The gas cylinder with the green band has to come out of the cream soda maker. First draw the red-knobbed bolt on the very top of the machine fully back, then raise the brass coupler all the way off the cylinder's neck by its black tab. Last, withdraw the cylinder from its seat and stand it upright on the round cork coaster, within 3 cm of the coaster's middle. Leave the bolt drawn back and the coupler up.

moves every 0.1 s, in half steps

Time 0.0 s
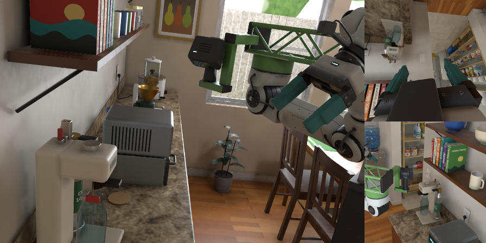C518 R553534398433573486530508405094e620559451

R500500500500500500497
R494502502506496500500
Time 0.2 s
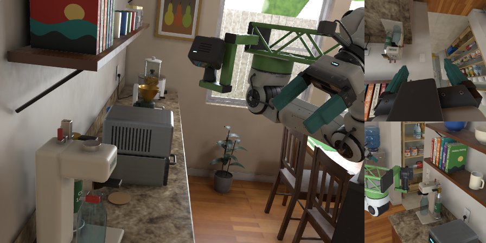C518 R553535398433573486530509405094e620559451

R483504507516488502493
R470508512523480504500
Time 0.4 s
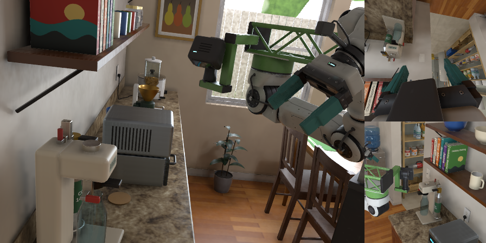C518 R551535398433574487535516408093e620559451

R461512515527478504490
R455514518529476503500
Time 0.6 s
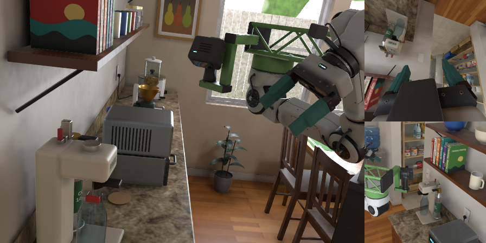C518 R546537400434574489542526413084e618560451

R451514517532476505497
R449514518530476505500
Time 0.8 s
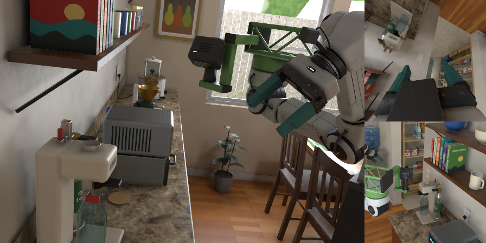C518 R541538402433574492550536421081e617560450

R450516520529476503496
R450516520529476503500
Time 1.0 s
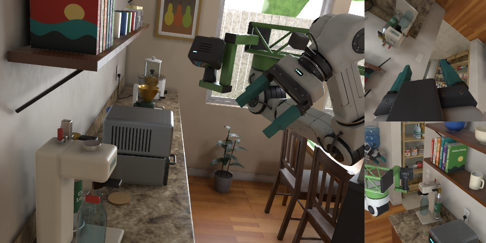C518 R536540404433574494556544430077e615561449

R450514520532476505497
R450516520532476505500
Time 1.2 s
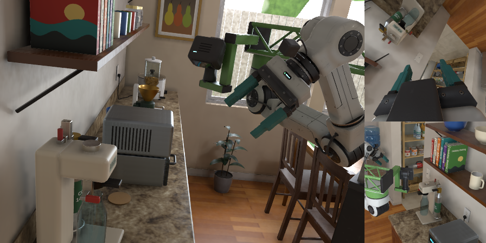C518 R530542406432574496561553441074e612562448

R451514522530476505497
R451514522529476503500
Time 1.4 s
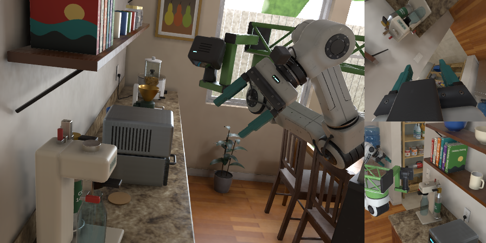C518 R525543408431573498565560453071e611563448

R451514522529476503496
R451514522529476503500
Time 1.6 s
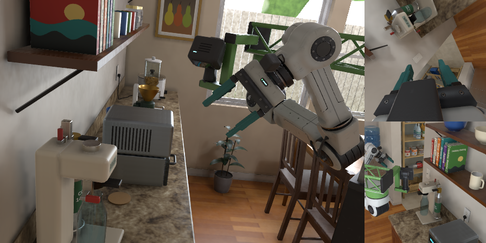C518 R520545411431572500568565466067e608564447

R451514522530476505497
R449516524530476505500
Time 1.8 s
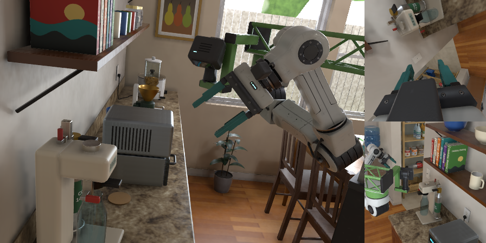C518 R514546413429571502569569479064e606565446

R451516524530476505497
R453514523530476505500
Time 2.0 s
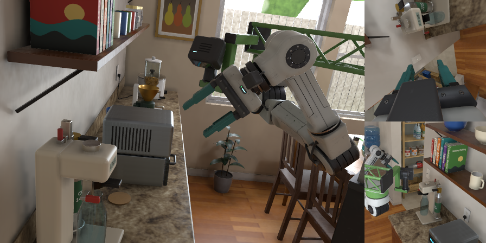C518 R509548416428569503569572493061e604567446

R452514525529476503496
R452514525529476503500
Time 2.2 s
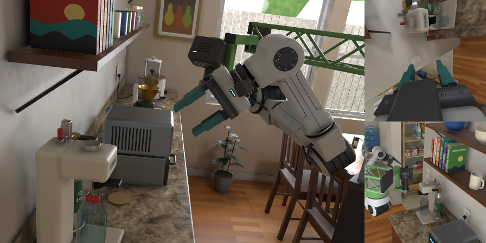C518 R504550418427568504568573507057e602569446

R452514525532476505497
R452514525532476505500
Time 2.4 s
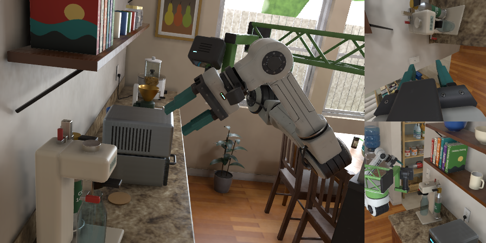C518 R499551421425566506566572522054e600570445

R453512527530476505496
R455514528529476503500
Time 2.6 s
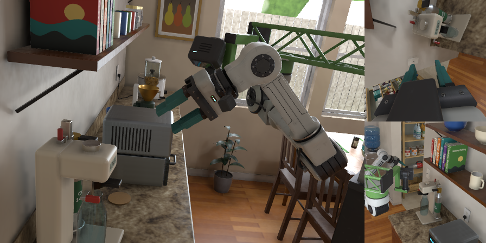C518 R494553424424564506562570536050e598572445

R455514528529476503497
R453514529530476505500
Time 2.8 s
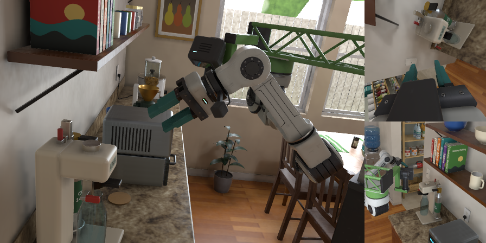C518 R489554427423563506557566548047e596574445

R456514530530476505497
R457514532530476505500
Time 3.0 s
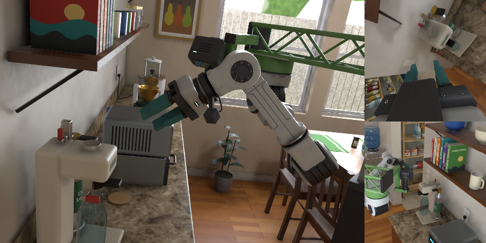C518 R484556430421561506551561560044e593576445

R457512532530476505496
R457514532529478503500
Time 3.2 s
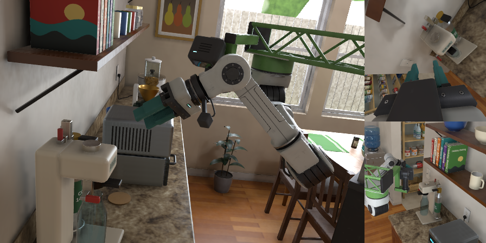C518 R480557434419559506545554571040e591579445

R458514534529478503497
R460514535532476505500
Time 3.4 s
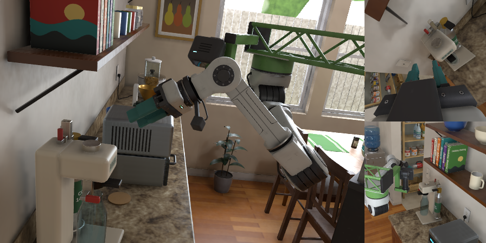C518 R475559437418557506538546580037e588581446

R460514535532476505497
R460514535529476503500
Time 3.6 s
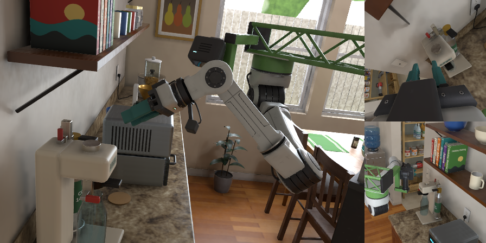C518 R471560441417555505530537588034e585583446

R456512537526478505496e428562520
R458508534521482505500e367610550
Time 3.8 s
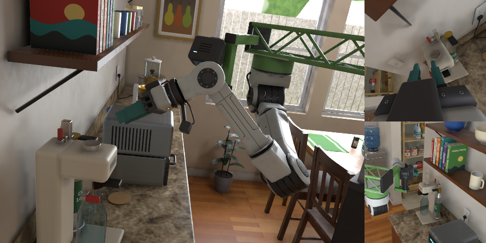C518 R467561445416553503522530593030e579589448

R461514531520484503500e333620579
R463522525520484501497e341598593
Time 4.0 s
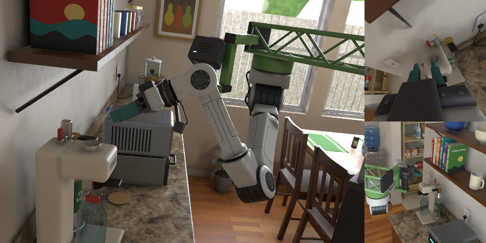C518 R462563448415552502517523596027e562601455

R462524524518484502500e365572594
R458524525518486502500e387550590
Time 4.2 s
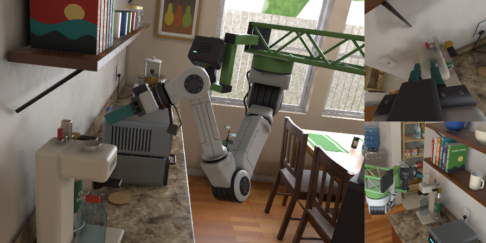C518 R458565450414552501511516598027e547609465

R458526523515488500500e409534581
R459526521513488501500e428526574
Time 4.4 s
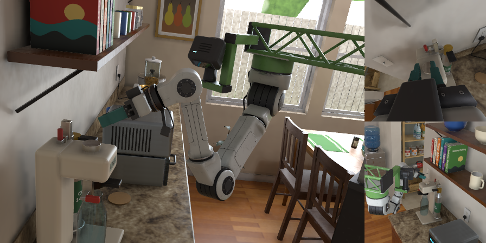C518 R454568453414551501507510599027e538613474

R462524517513488501500e443520563
R464524512512490502500e457514554
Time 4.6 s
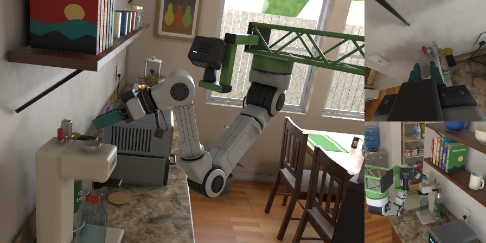C518 R450570455414551500503505600027e531615481

R467522509509492501500e468510545
R472520505507492502500e475508536
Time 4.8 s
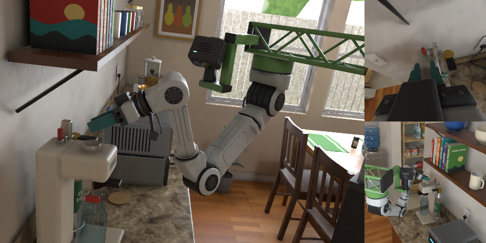C518 R446573456414550499501502600027e528616486

R477516503506494500500e484506524
R486512501e493504514
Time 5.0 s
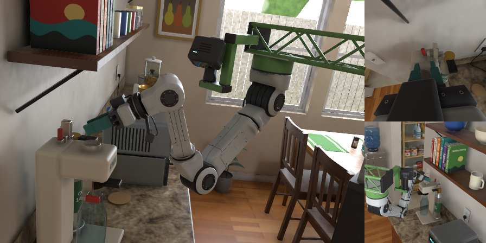C518 R444574456414551499499500600027e526617488

hold
R500500500500498500500
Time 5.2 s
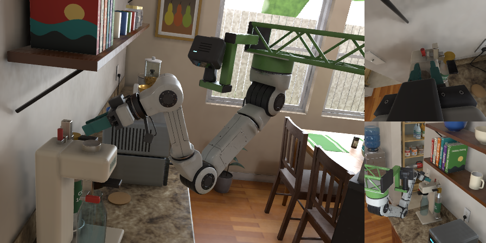C518 R444575456414551499498500600027e526617489

hold
R500500500
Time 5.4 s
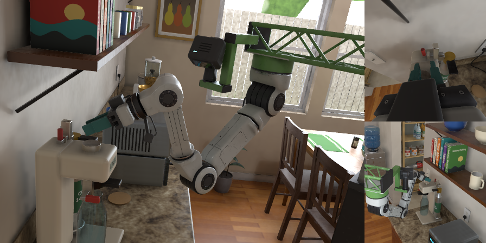C518 R444575456414551498498500600027e526617489

hold
R486502497
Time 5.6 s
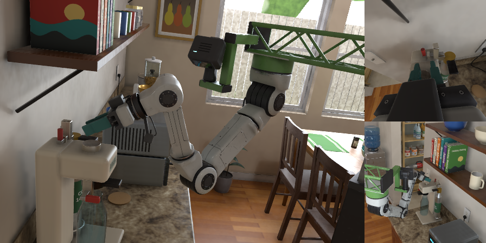C518 R444575456414551498498500600027e526617489

R470504495
R455508496
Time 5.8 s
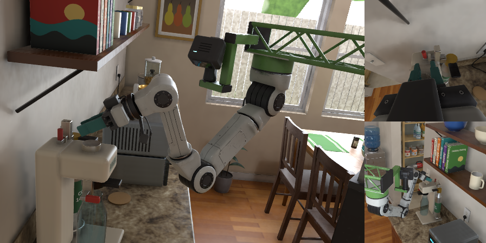C518 R440575455414551498498500600027e525617489

R448512495
R445514496
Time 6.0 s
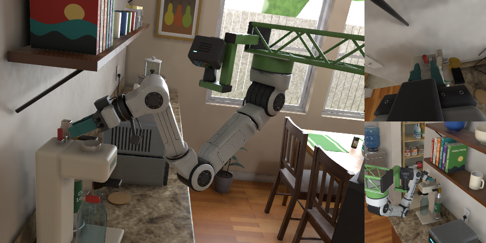C518 R434577454414551498498500600027e523615490

R445512498
R454510499
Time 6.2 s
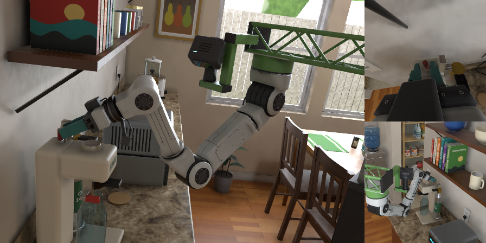C518 R428578454414551498498500600027e521614490

R467508498
R482504498
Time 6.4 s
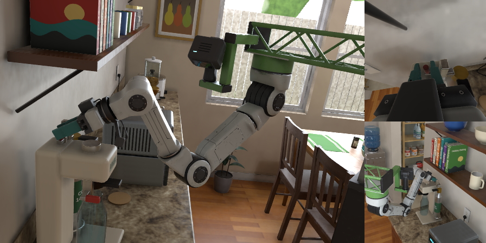C518 R425579454414551498498500600027e520613491

hold
hold
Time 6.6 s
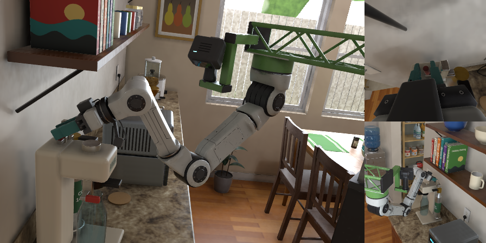C518 R425579454414551498498500600027e520613491

R502498499501500502473
hold
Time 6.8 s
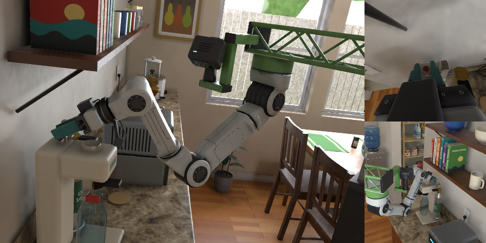C518 R425579454414550498498500600027e520613491

R500500500
hold
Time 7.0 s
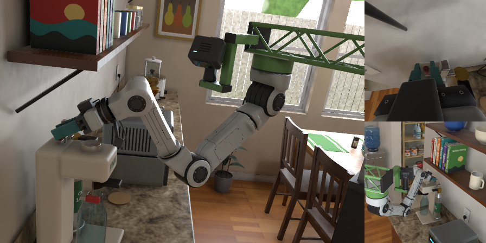C518 R425579454413550498498500600021e520613491

hold
hold
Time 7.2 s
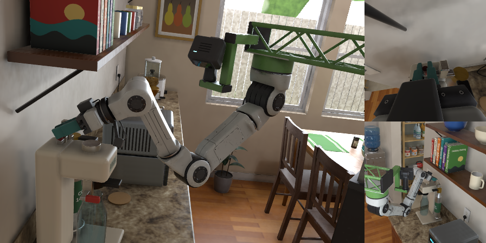C518 R425579454413550499498500600014e520613491

hold
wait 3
R501498491
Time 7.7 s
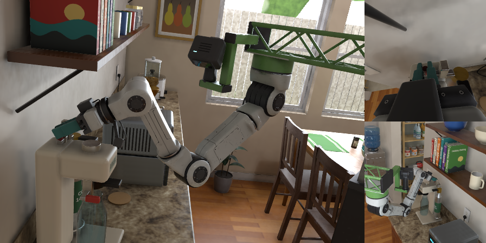C518 R425579454413550499498500600013e520613491

R500498483
R500498474
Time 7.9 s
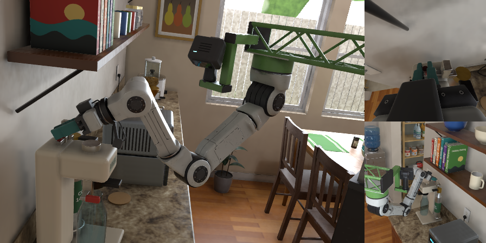C518 R424579452413550499498500600013e520612490

R500498474
R500498478
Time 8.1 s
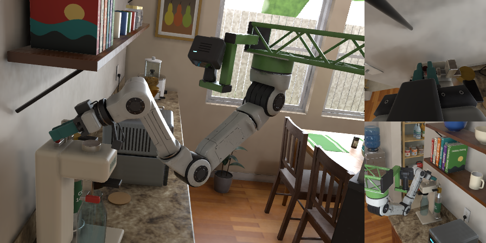C518 R424579450413550499498500600013e520612489

R500498483
R501498491
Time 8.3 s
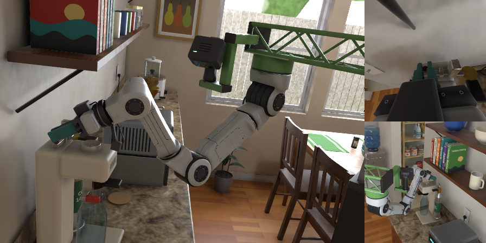C518 R424579448413550499498500600013e520611488

hold
R501498497500498500500
hold
hold
R500500500500500500500
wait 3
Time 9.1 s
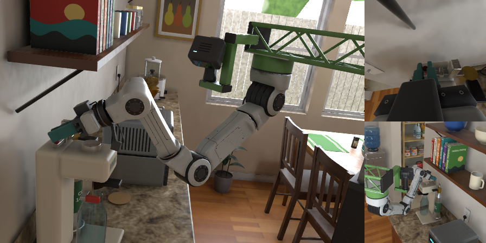C518 R424579448414550499498500600013e520611488

R502500499500500500518
hold
hold
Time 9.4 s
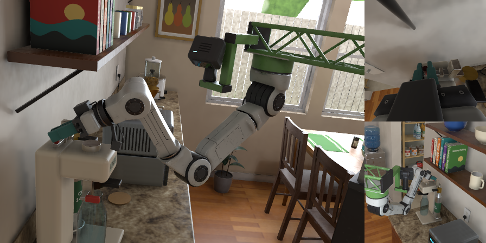C518 R424579448414550498498500600016e520611488

R500500500
hold
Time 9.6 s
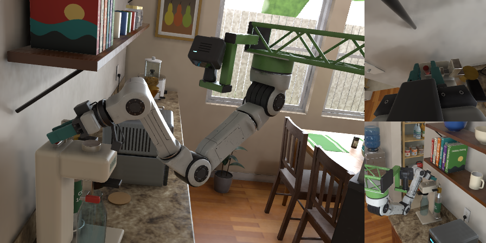C518 R424579448414550498498500600032e520611488

hold
R506496500500500500505
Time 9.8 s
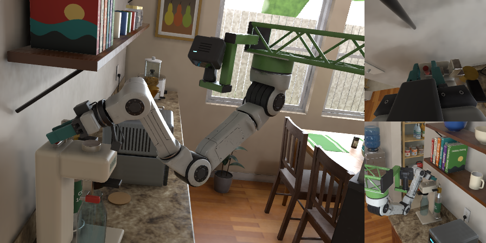C518 R424579448414550498498500600031e520611488

R523492499
R545488499500498500505
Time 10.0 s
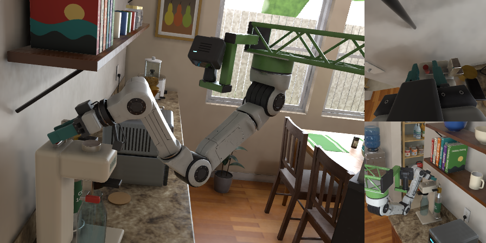C518 R426579448414550498498500600036e521611488

R565484507499500498500
R574486524
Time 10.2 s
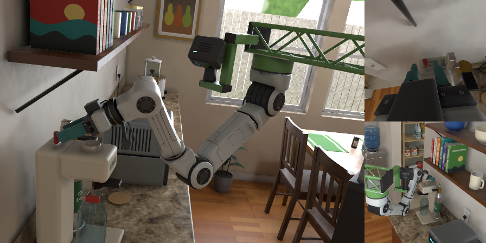C518 R433577449414551498498500600041e522613488

R569490550500502496500
R558498576502504493500
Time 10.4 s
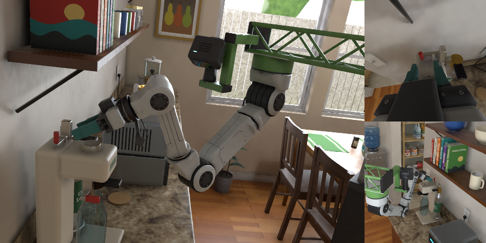C518 R440576453414551498498500600041e524616489

R544504590501506491500e488524550
R537514589502506493500e479526566
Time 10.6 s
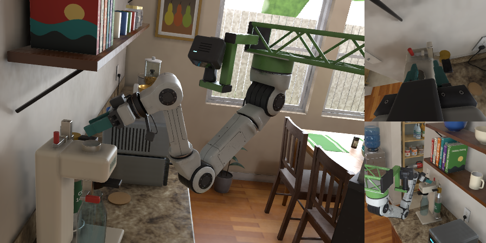C518 R445576462416554500500500600041e524619494

R532526580500504496500e490530566
R529530562500502496500e505532552
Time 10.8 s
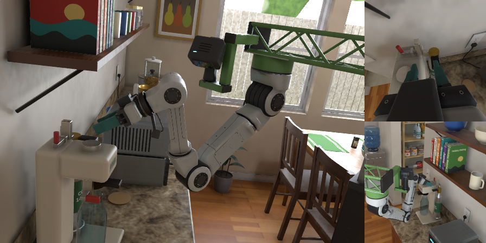C518 R449579471416555501501500600041e522622501

R523526542e510526537
R514520525
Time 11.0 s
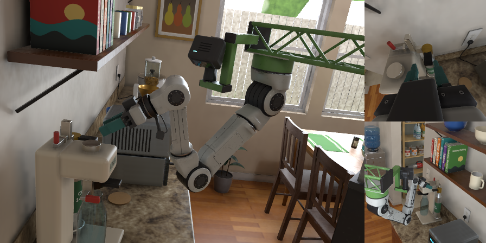C518 R451582476417556501501500600041e524625505

R506510510
hold
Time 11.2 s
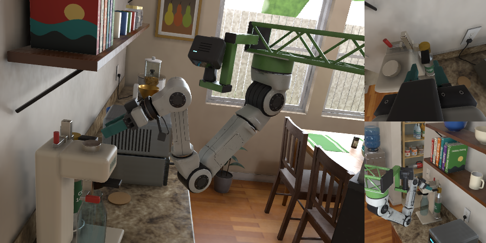C518 R452583477417556501502500600041e524626506

hold
R483512500
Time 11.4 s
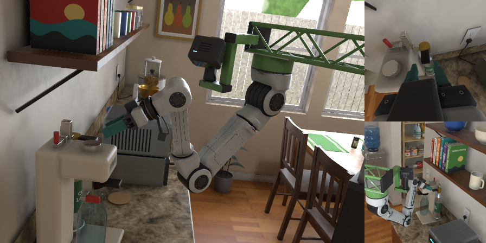C518 R452583477417556502502500600041e524626506

R467524502
R456534502
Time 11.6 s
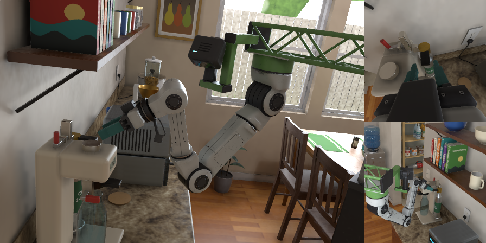C518 R449585477417556502502500600041e525627507

R455536501
R461532500
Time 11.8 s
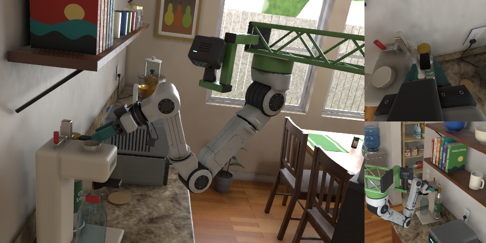C518 R444589477417556502502499600041e525628509

R471522503
R486510501
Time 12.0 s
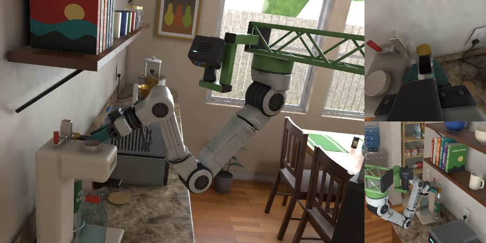C518 R441592477417556502502500600041e526628509

hold
hold
R500500500500500500480
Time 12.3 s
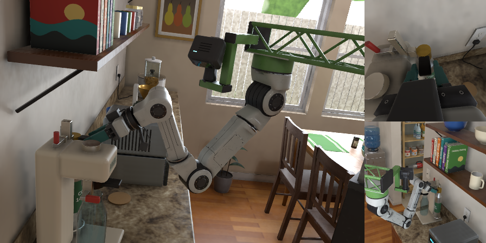C518 R440592477417556502502500600041e526628510

R500500500
hold
hold
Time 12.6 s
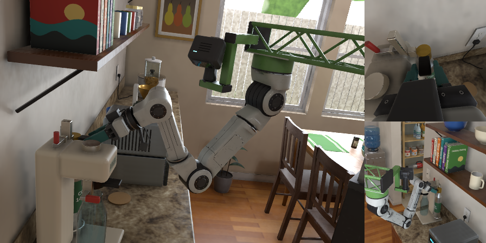C518 R440592477417556502502500600038e526628510

hold
hold
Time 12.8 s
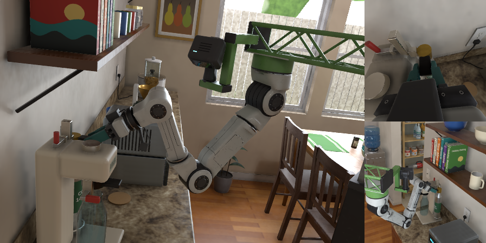C518 R440592477417556502502500600031e526628509

R501498502
hold
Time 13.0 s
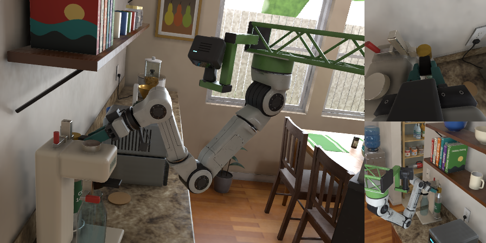C518 R440592477417556502503500600031e526628509

hold
R501484502
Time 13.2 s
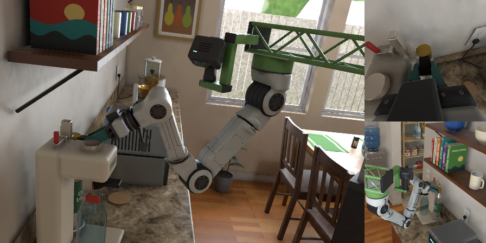C518 R440592477417556503503500600031e526628509

R501468502
R501448502
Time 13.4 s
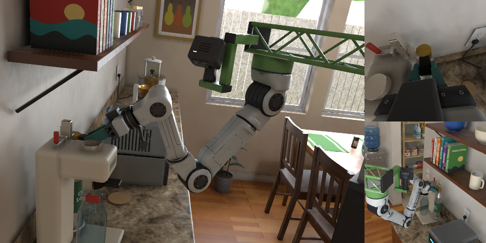C518 R440590477417556503503500600031e524627508

R501442502
R501444502
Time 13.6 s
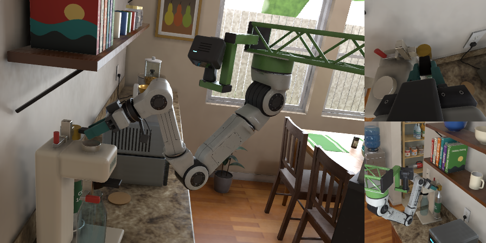C518 R440585477418557503503500600031e521623507

R501450502
R501462502
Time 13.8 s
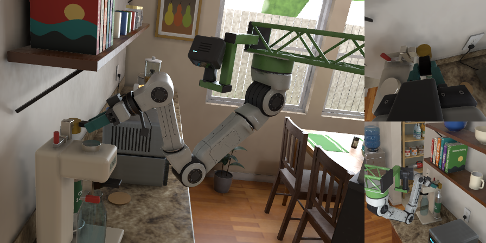C518 R440580477418557503503500600031e518620506

R501474502
R501484502
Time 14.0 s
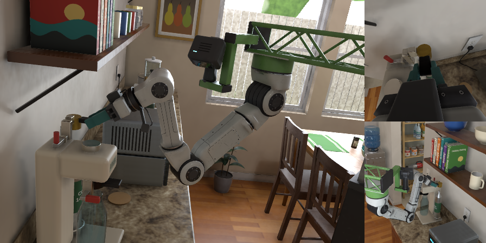C518 R440578477418556503503500600031e517619505

hold
hold
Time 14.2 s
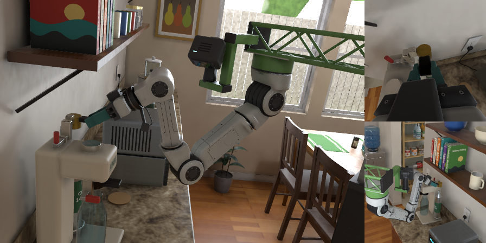C518 R440577477418557503503500600031e517619505

R500500500500500500500
hold
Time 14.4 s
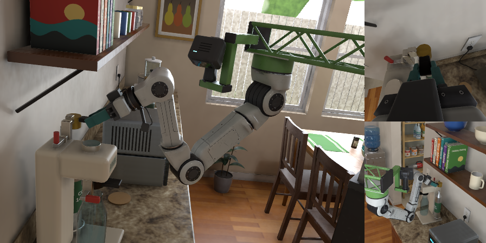C518 R440577477418557504505500600030e517619505

hold
hold
R500500500500500500500
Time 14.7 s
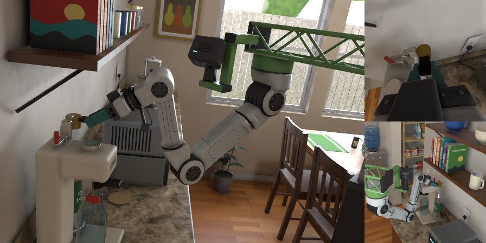C518 R440577477418557504505500600030e517619505

hold
hold
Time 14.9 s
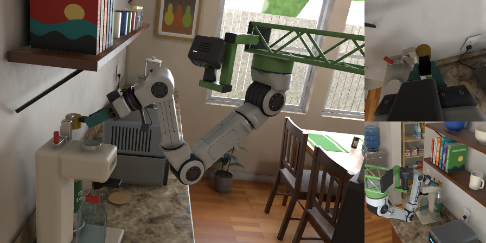C518 R440577477418557505506500600030e517618505

hold
R500500500500498500513
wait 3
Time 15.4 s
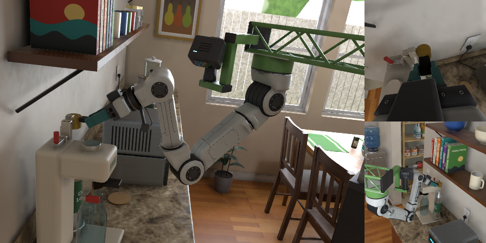C518 R440577477418557505506500600033e517618505

hold
hold
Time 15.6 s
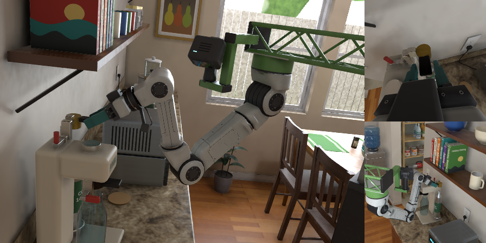C518 R440578477418557504505500600043e517619505

R504498500501498502500
R520494501500492506500
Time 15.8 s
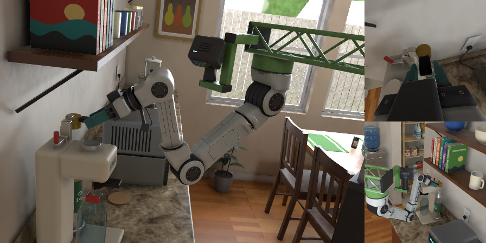C518 R440577477417556504505500600043e517619505

R538492502500492511500
R553496503498494518500
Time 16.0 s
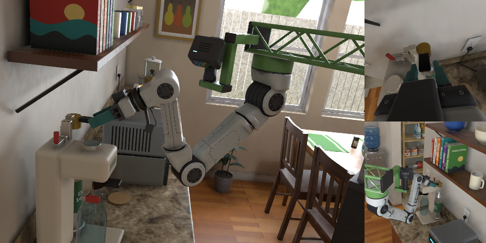C518 R444577478415553501501500600043e519621506

R556508501499494524500
R538522504498492529500
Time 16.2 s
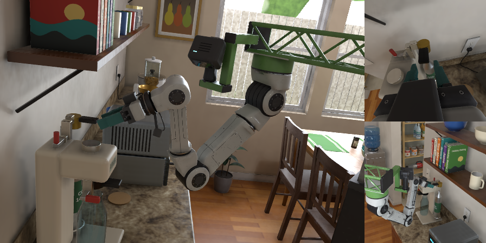C518 R450577478411546499499501600043e524627509

R515534505498492533500
R493542505498492533500
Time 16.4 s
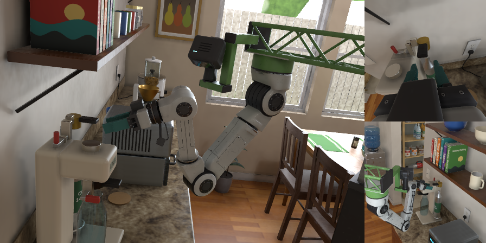C518 R452581478406535496496501600043e532634514

R481548505498492533500
R472550507498492533500
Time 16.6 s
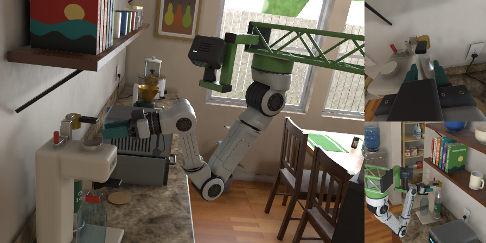C518 R450586479403524493493501600043e541640519

R474550506498492533500
R478544504498492529500
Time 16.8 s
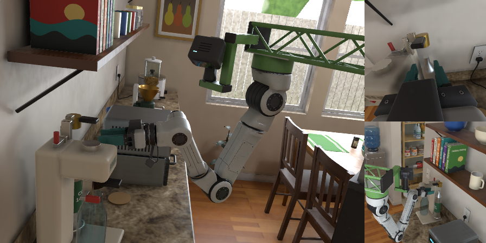C518 R447591479401512490490500600043e550645524

R483536505499494524500
R489526504498496518500
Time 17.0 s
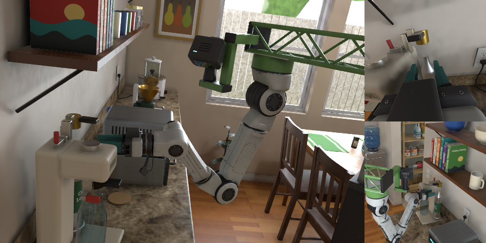C518 R445595480401503488488500599043e555647527

R493516503498498512500
R496506501
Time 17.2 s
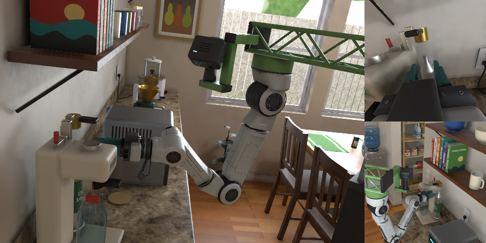C518 R444597480401499487487500599043e558648528

hold
hold
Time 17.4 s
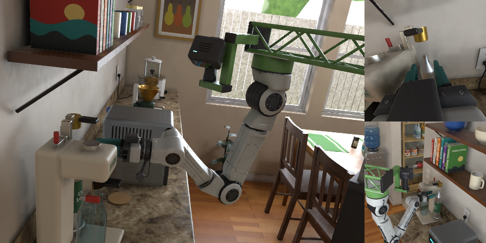C518 R444597480401498487487500599043e558648528

R497500499
R484498498
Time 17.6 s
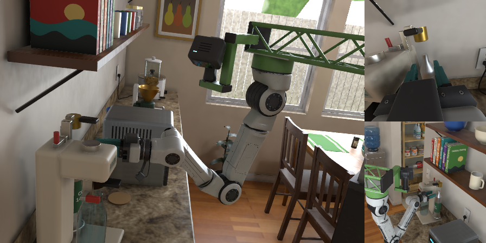C518 R444597480401498487487500599043e558648528

R468498495
R455498494
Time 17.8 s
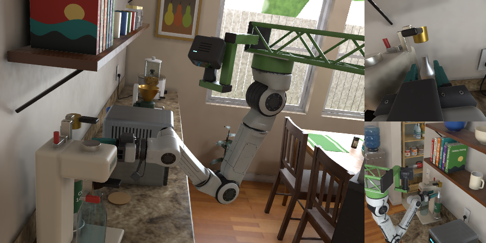C518 R439597479401498487487500599043e556647528

R448498495
R446500493
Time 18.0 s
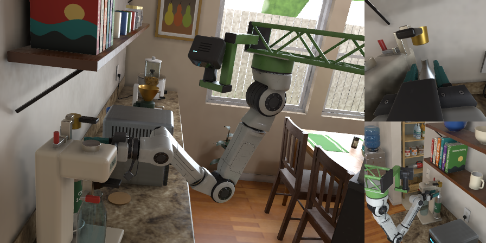C518 R434597479401498487487500599043e551646527

R450500492
R461498494
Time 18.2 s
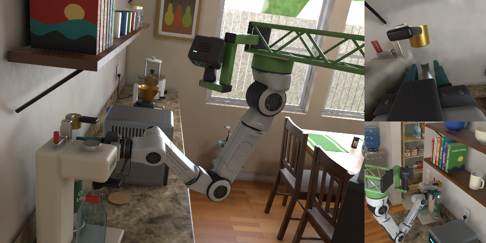C518 R428597478401498487487500599043e547644526

R473498498e476490505
R487500499
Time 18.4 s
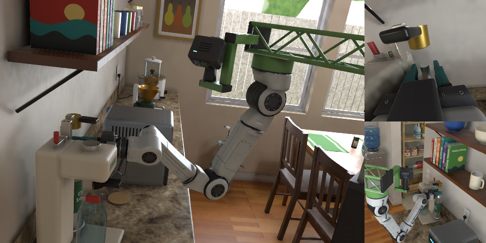C518 R426597478401498487487500599043e544643526

hold
hold
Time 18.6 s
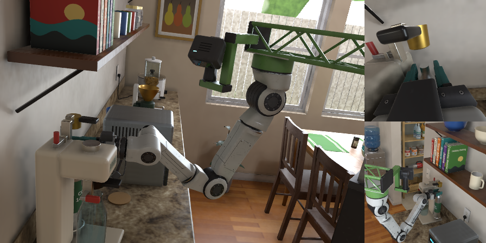C518 R426597478401498487487500599043e544642526

R502500499500498500460
R500500500500500500460
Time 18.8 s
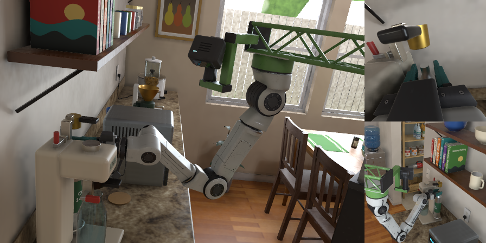C518 R426597478401498487487500599043e544643527

R500498500500500500460
R502498499
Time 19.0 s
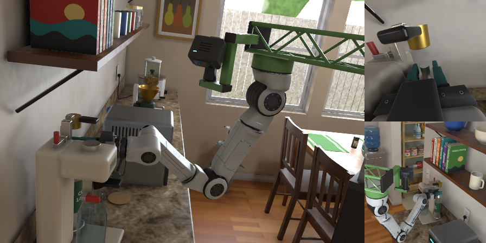C518 R426597478401498487487500599033e544642526

R501500502500500500463
R500500500
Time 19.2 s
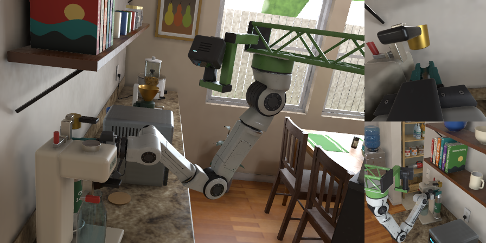C518 R426597478401498487487500599022e544643527

hold
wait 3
R500490500
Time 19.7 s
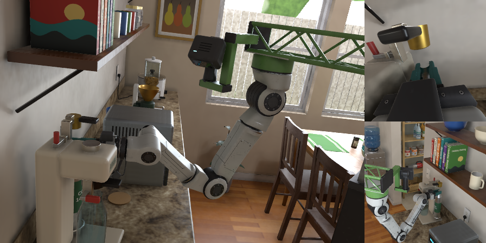C518 R426597478401498487487500599022e544643527

R500480500
R502466499e476492510
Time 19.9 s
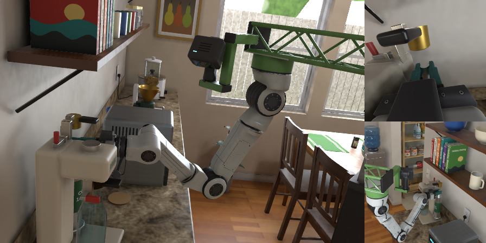C518 R426596478401500487487500599022e543642526

R502456499e470488516
R501460502e475488512
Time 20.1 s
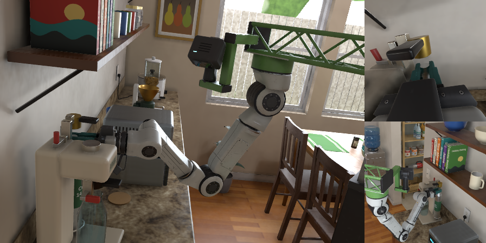C518 R426592478401500487487500599022e540641528

R500466500e483490507
R502476499e489496504
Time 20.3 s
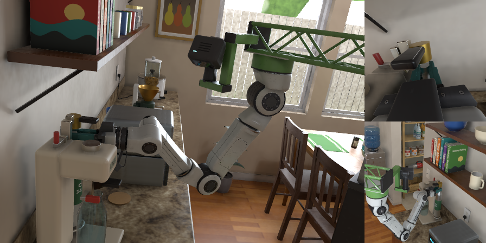C518 R426589478401499487487500599022e538640529

hold
hold
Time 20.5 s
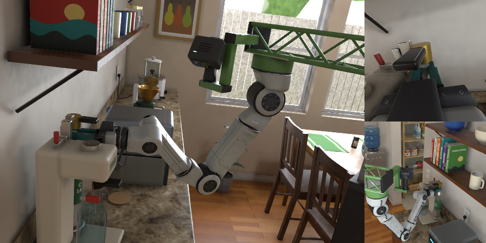C518 R426589478401499487487500599022e537640529

hold
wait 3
R501492502
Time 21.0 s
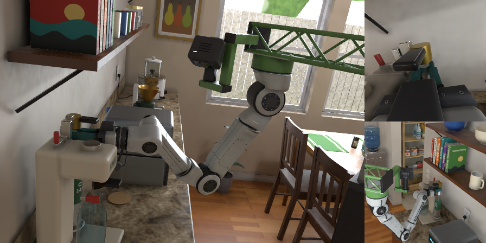C518 R426589478401499487487500599022e537640529

hold
R502492499500500504500
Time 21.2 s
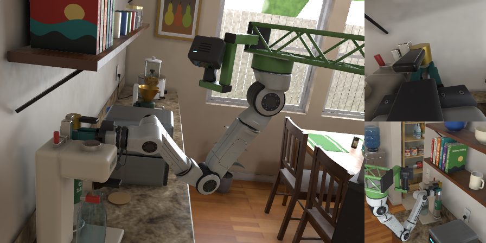C518 R426589478401499487487500599022e537640529

R502494499
hold
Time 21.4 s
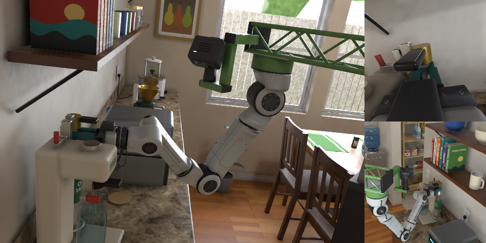C518 R426589478401498487487500599022e537640529

R500496500500500500500
R503494507501502502500
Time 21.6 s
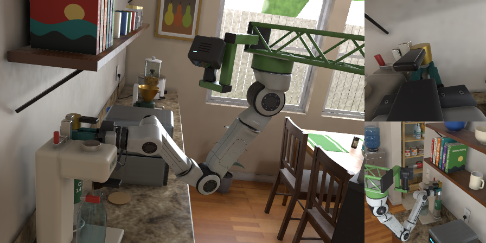C518 R426589478401498487487500599022e537640529

R510494520501504502500e505502513
R519496538501508502500e514508518
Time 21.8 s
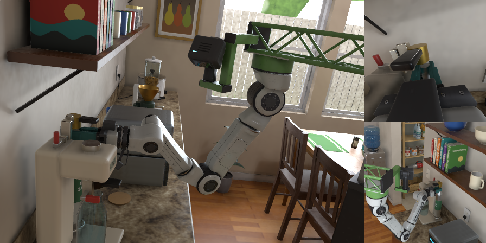C518 R427589481401498489489500599022e538640530

R525496552499512503500e526512516
R532496565499518503500
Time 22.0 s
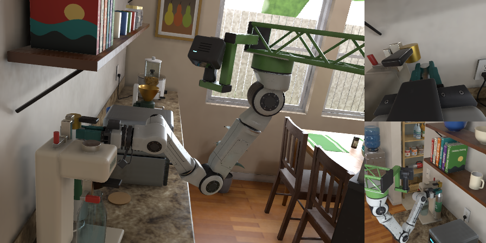C518 R430589487400498494494500600022e540642532

R538494580499524503500
R539498588499530503500
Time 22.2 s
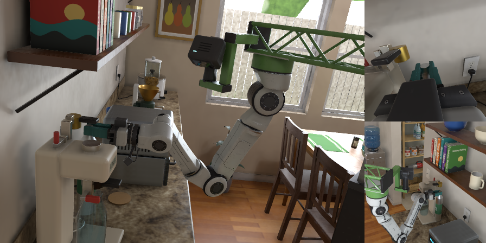C518 R434589495400498503503500600022e545643533

R539500588499536503500
R537500582499538503500
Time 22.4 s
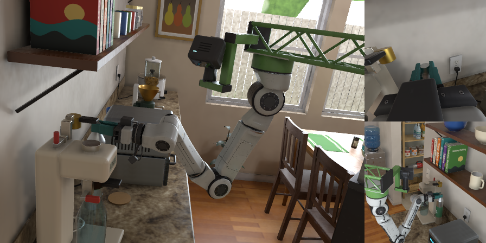C518 R438590504401498516516499599022e549645533

R536500574498538501500
R534500570499538503500
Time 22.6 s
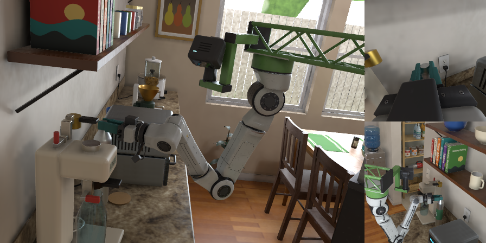C518 R442590512404499530530499596022e552646532

R534502568499538503500
R534502568499540503500
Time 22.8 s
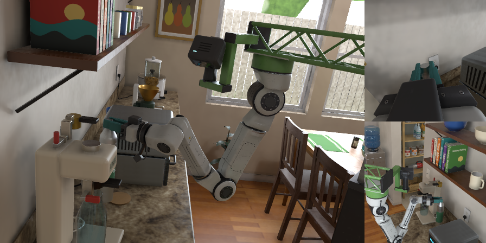C518 R445591520410498543543500591022e553646531

R534502568499540503500
R534502564499538503500
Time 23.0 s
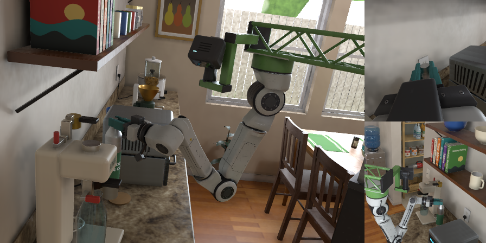C518 R449591527416498555555500584022e554647531

R532502560501534502500
R529504551501530502500
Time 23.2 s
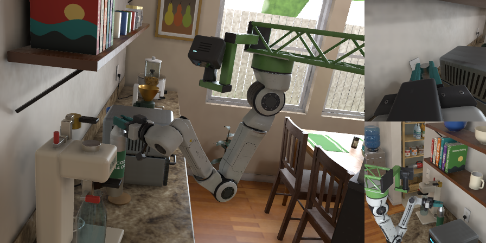C518 R452592533423498564564500577022e554647531

R523508542501526502500
R518516529498518501500
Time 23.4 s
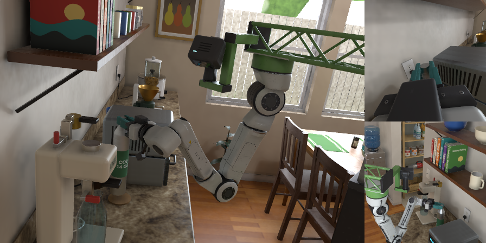C518 R454594537429498571571500571022e555647531

R511526517498510501500
R506528509501506502500
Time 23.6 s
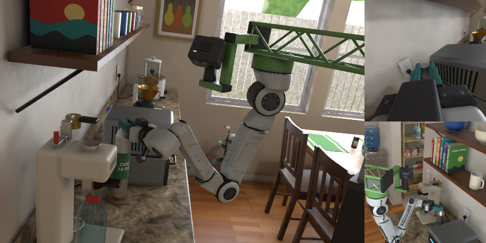C518 R455597539431498573573501569022e556647531

R501520504
R502512499
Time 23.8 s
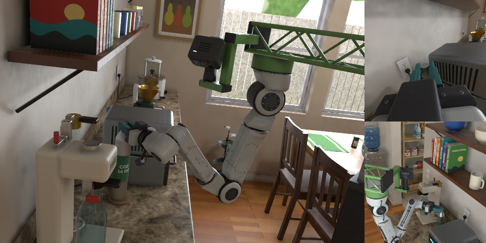C518 R455599539432498573573501568022e558648531

R501508497
R502504499
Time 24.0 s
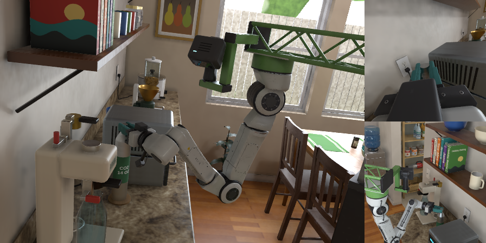C518 R455600539432498573573501568022e559648531

R500502500
hold
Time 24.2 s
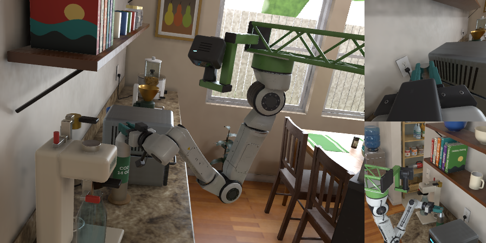C518 R455600539432498573573501568022e559648531

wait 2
R500496500
hold
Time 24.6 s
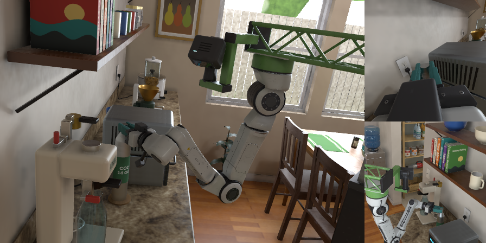C518 R455600539432498573573501568022e559648531

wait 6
R500500500500500500521
hold
hold
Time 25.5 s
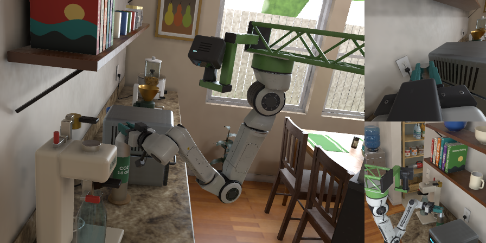C518 R455600539432498573573501568022e559648531

hold
hold
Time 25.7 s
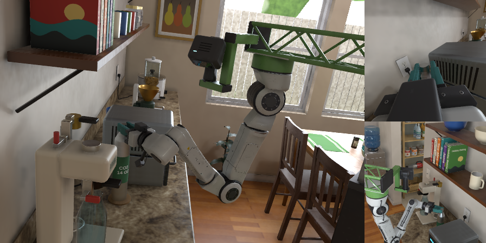C518 R455600539432498573573501568032e559648531

hold
hold
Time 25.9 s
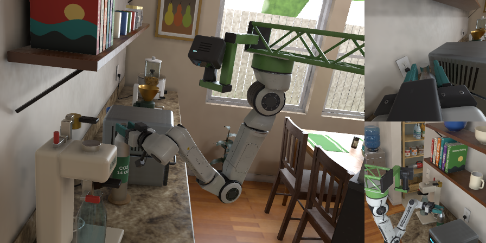C518 R455600539432498573573501568043e559648531

hold
R503500497500500500511
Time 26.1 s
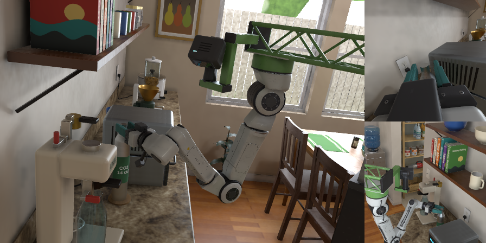C518 R455600539432498573573501568043e559648531

R516500485
R531498469499500498500
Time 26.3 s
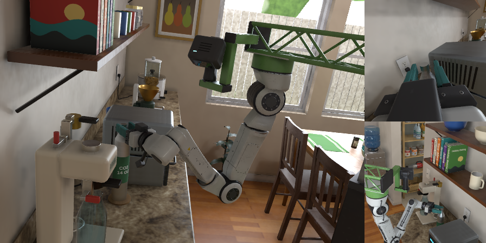C518 R457600538432498573573501568043e559648531

R544492454495500493500
R551486445489500489500
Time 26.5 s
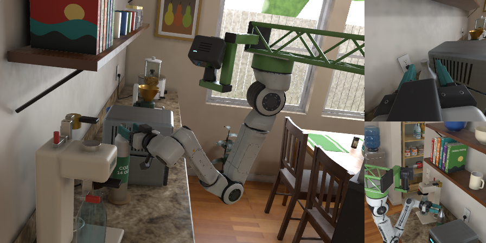C518 R461600533432500573573500568054e560648529

R548482449483500483500
R541480458479500478500
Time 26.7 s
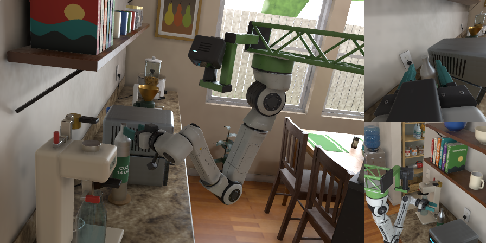C518 R466598527432508573573500568054e558647528

R534480465475500475500
R529480469473502476500
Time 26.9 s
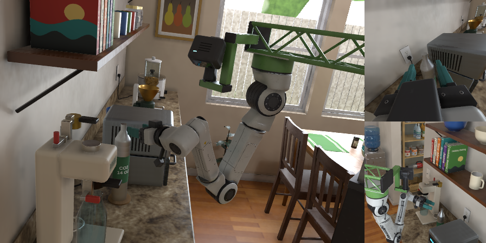C518 R470596523433520571573500569054e552645525

R522482474477502479500e443474465
R520486479482500481500e462478459
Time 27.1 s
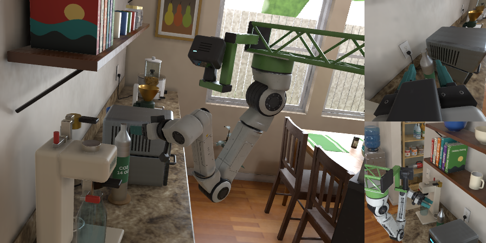C518 R472594521435531569573500568054e545642521

R516490485487500488500e484486459
R509492490491500493500e497490465
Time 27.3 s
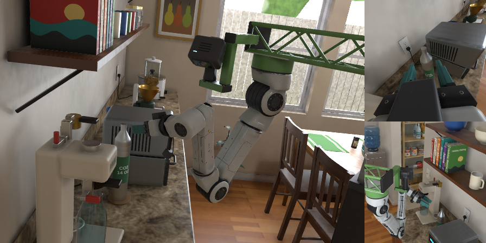C518 R474593519437538567573500568054e543641517

Re503494480
hold
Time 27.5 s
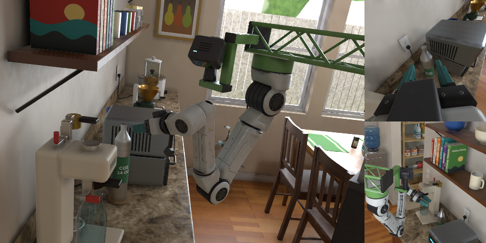C518 R475592518437540567573500569054e543640515

hold
hold
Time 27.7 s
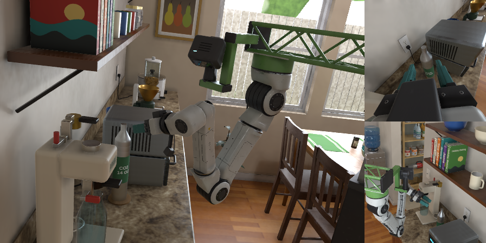C518 R475593518437540567573500568054e544640515

R502500499
hold
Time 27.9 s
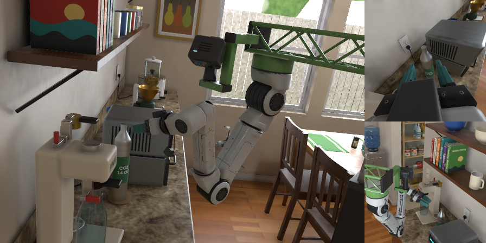C518 R475593518437540567573500568054e544640515

hold
hold
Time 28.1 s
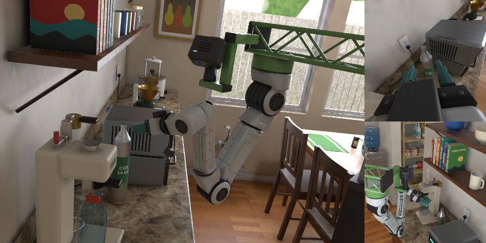C518 R475593518437540567573500568054e544640515

hold
hold
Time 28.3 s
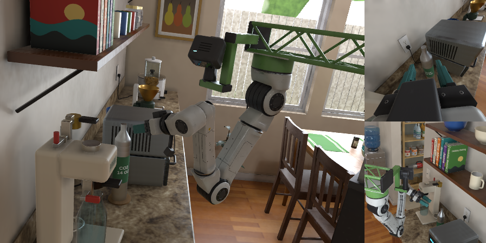C518 R475593518437540567573500568054e544640515

done
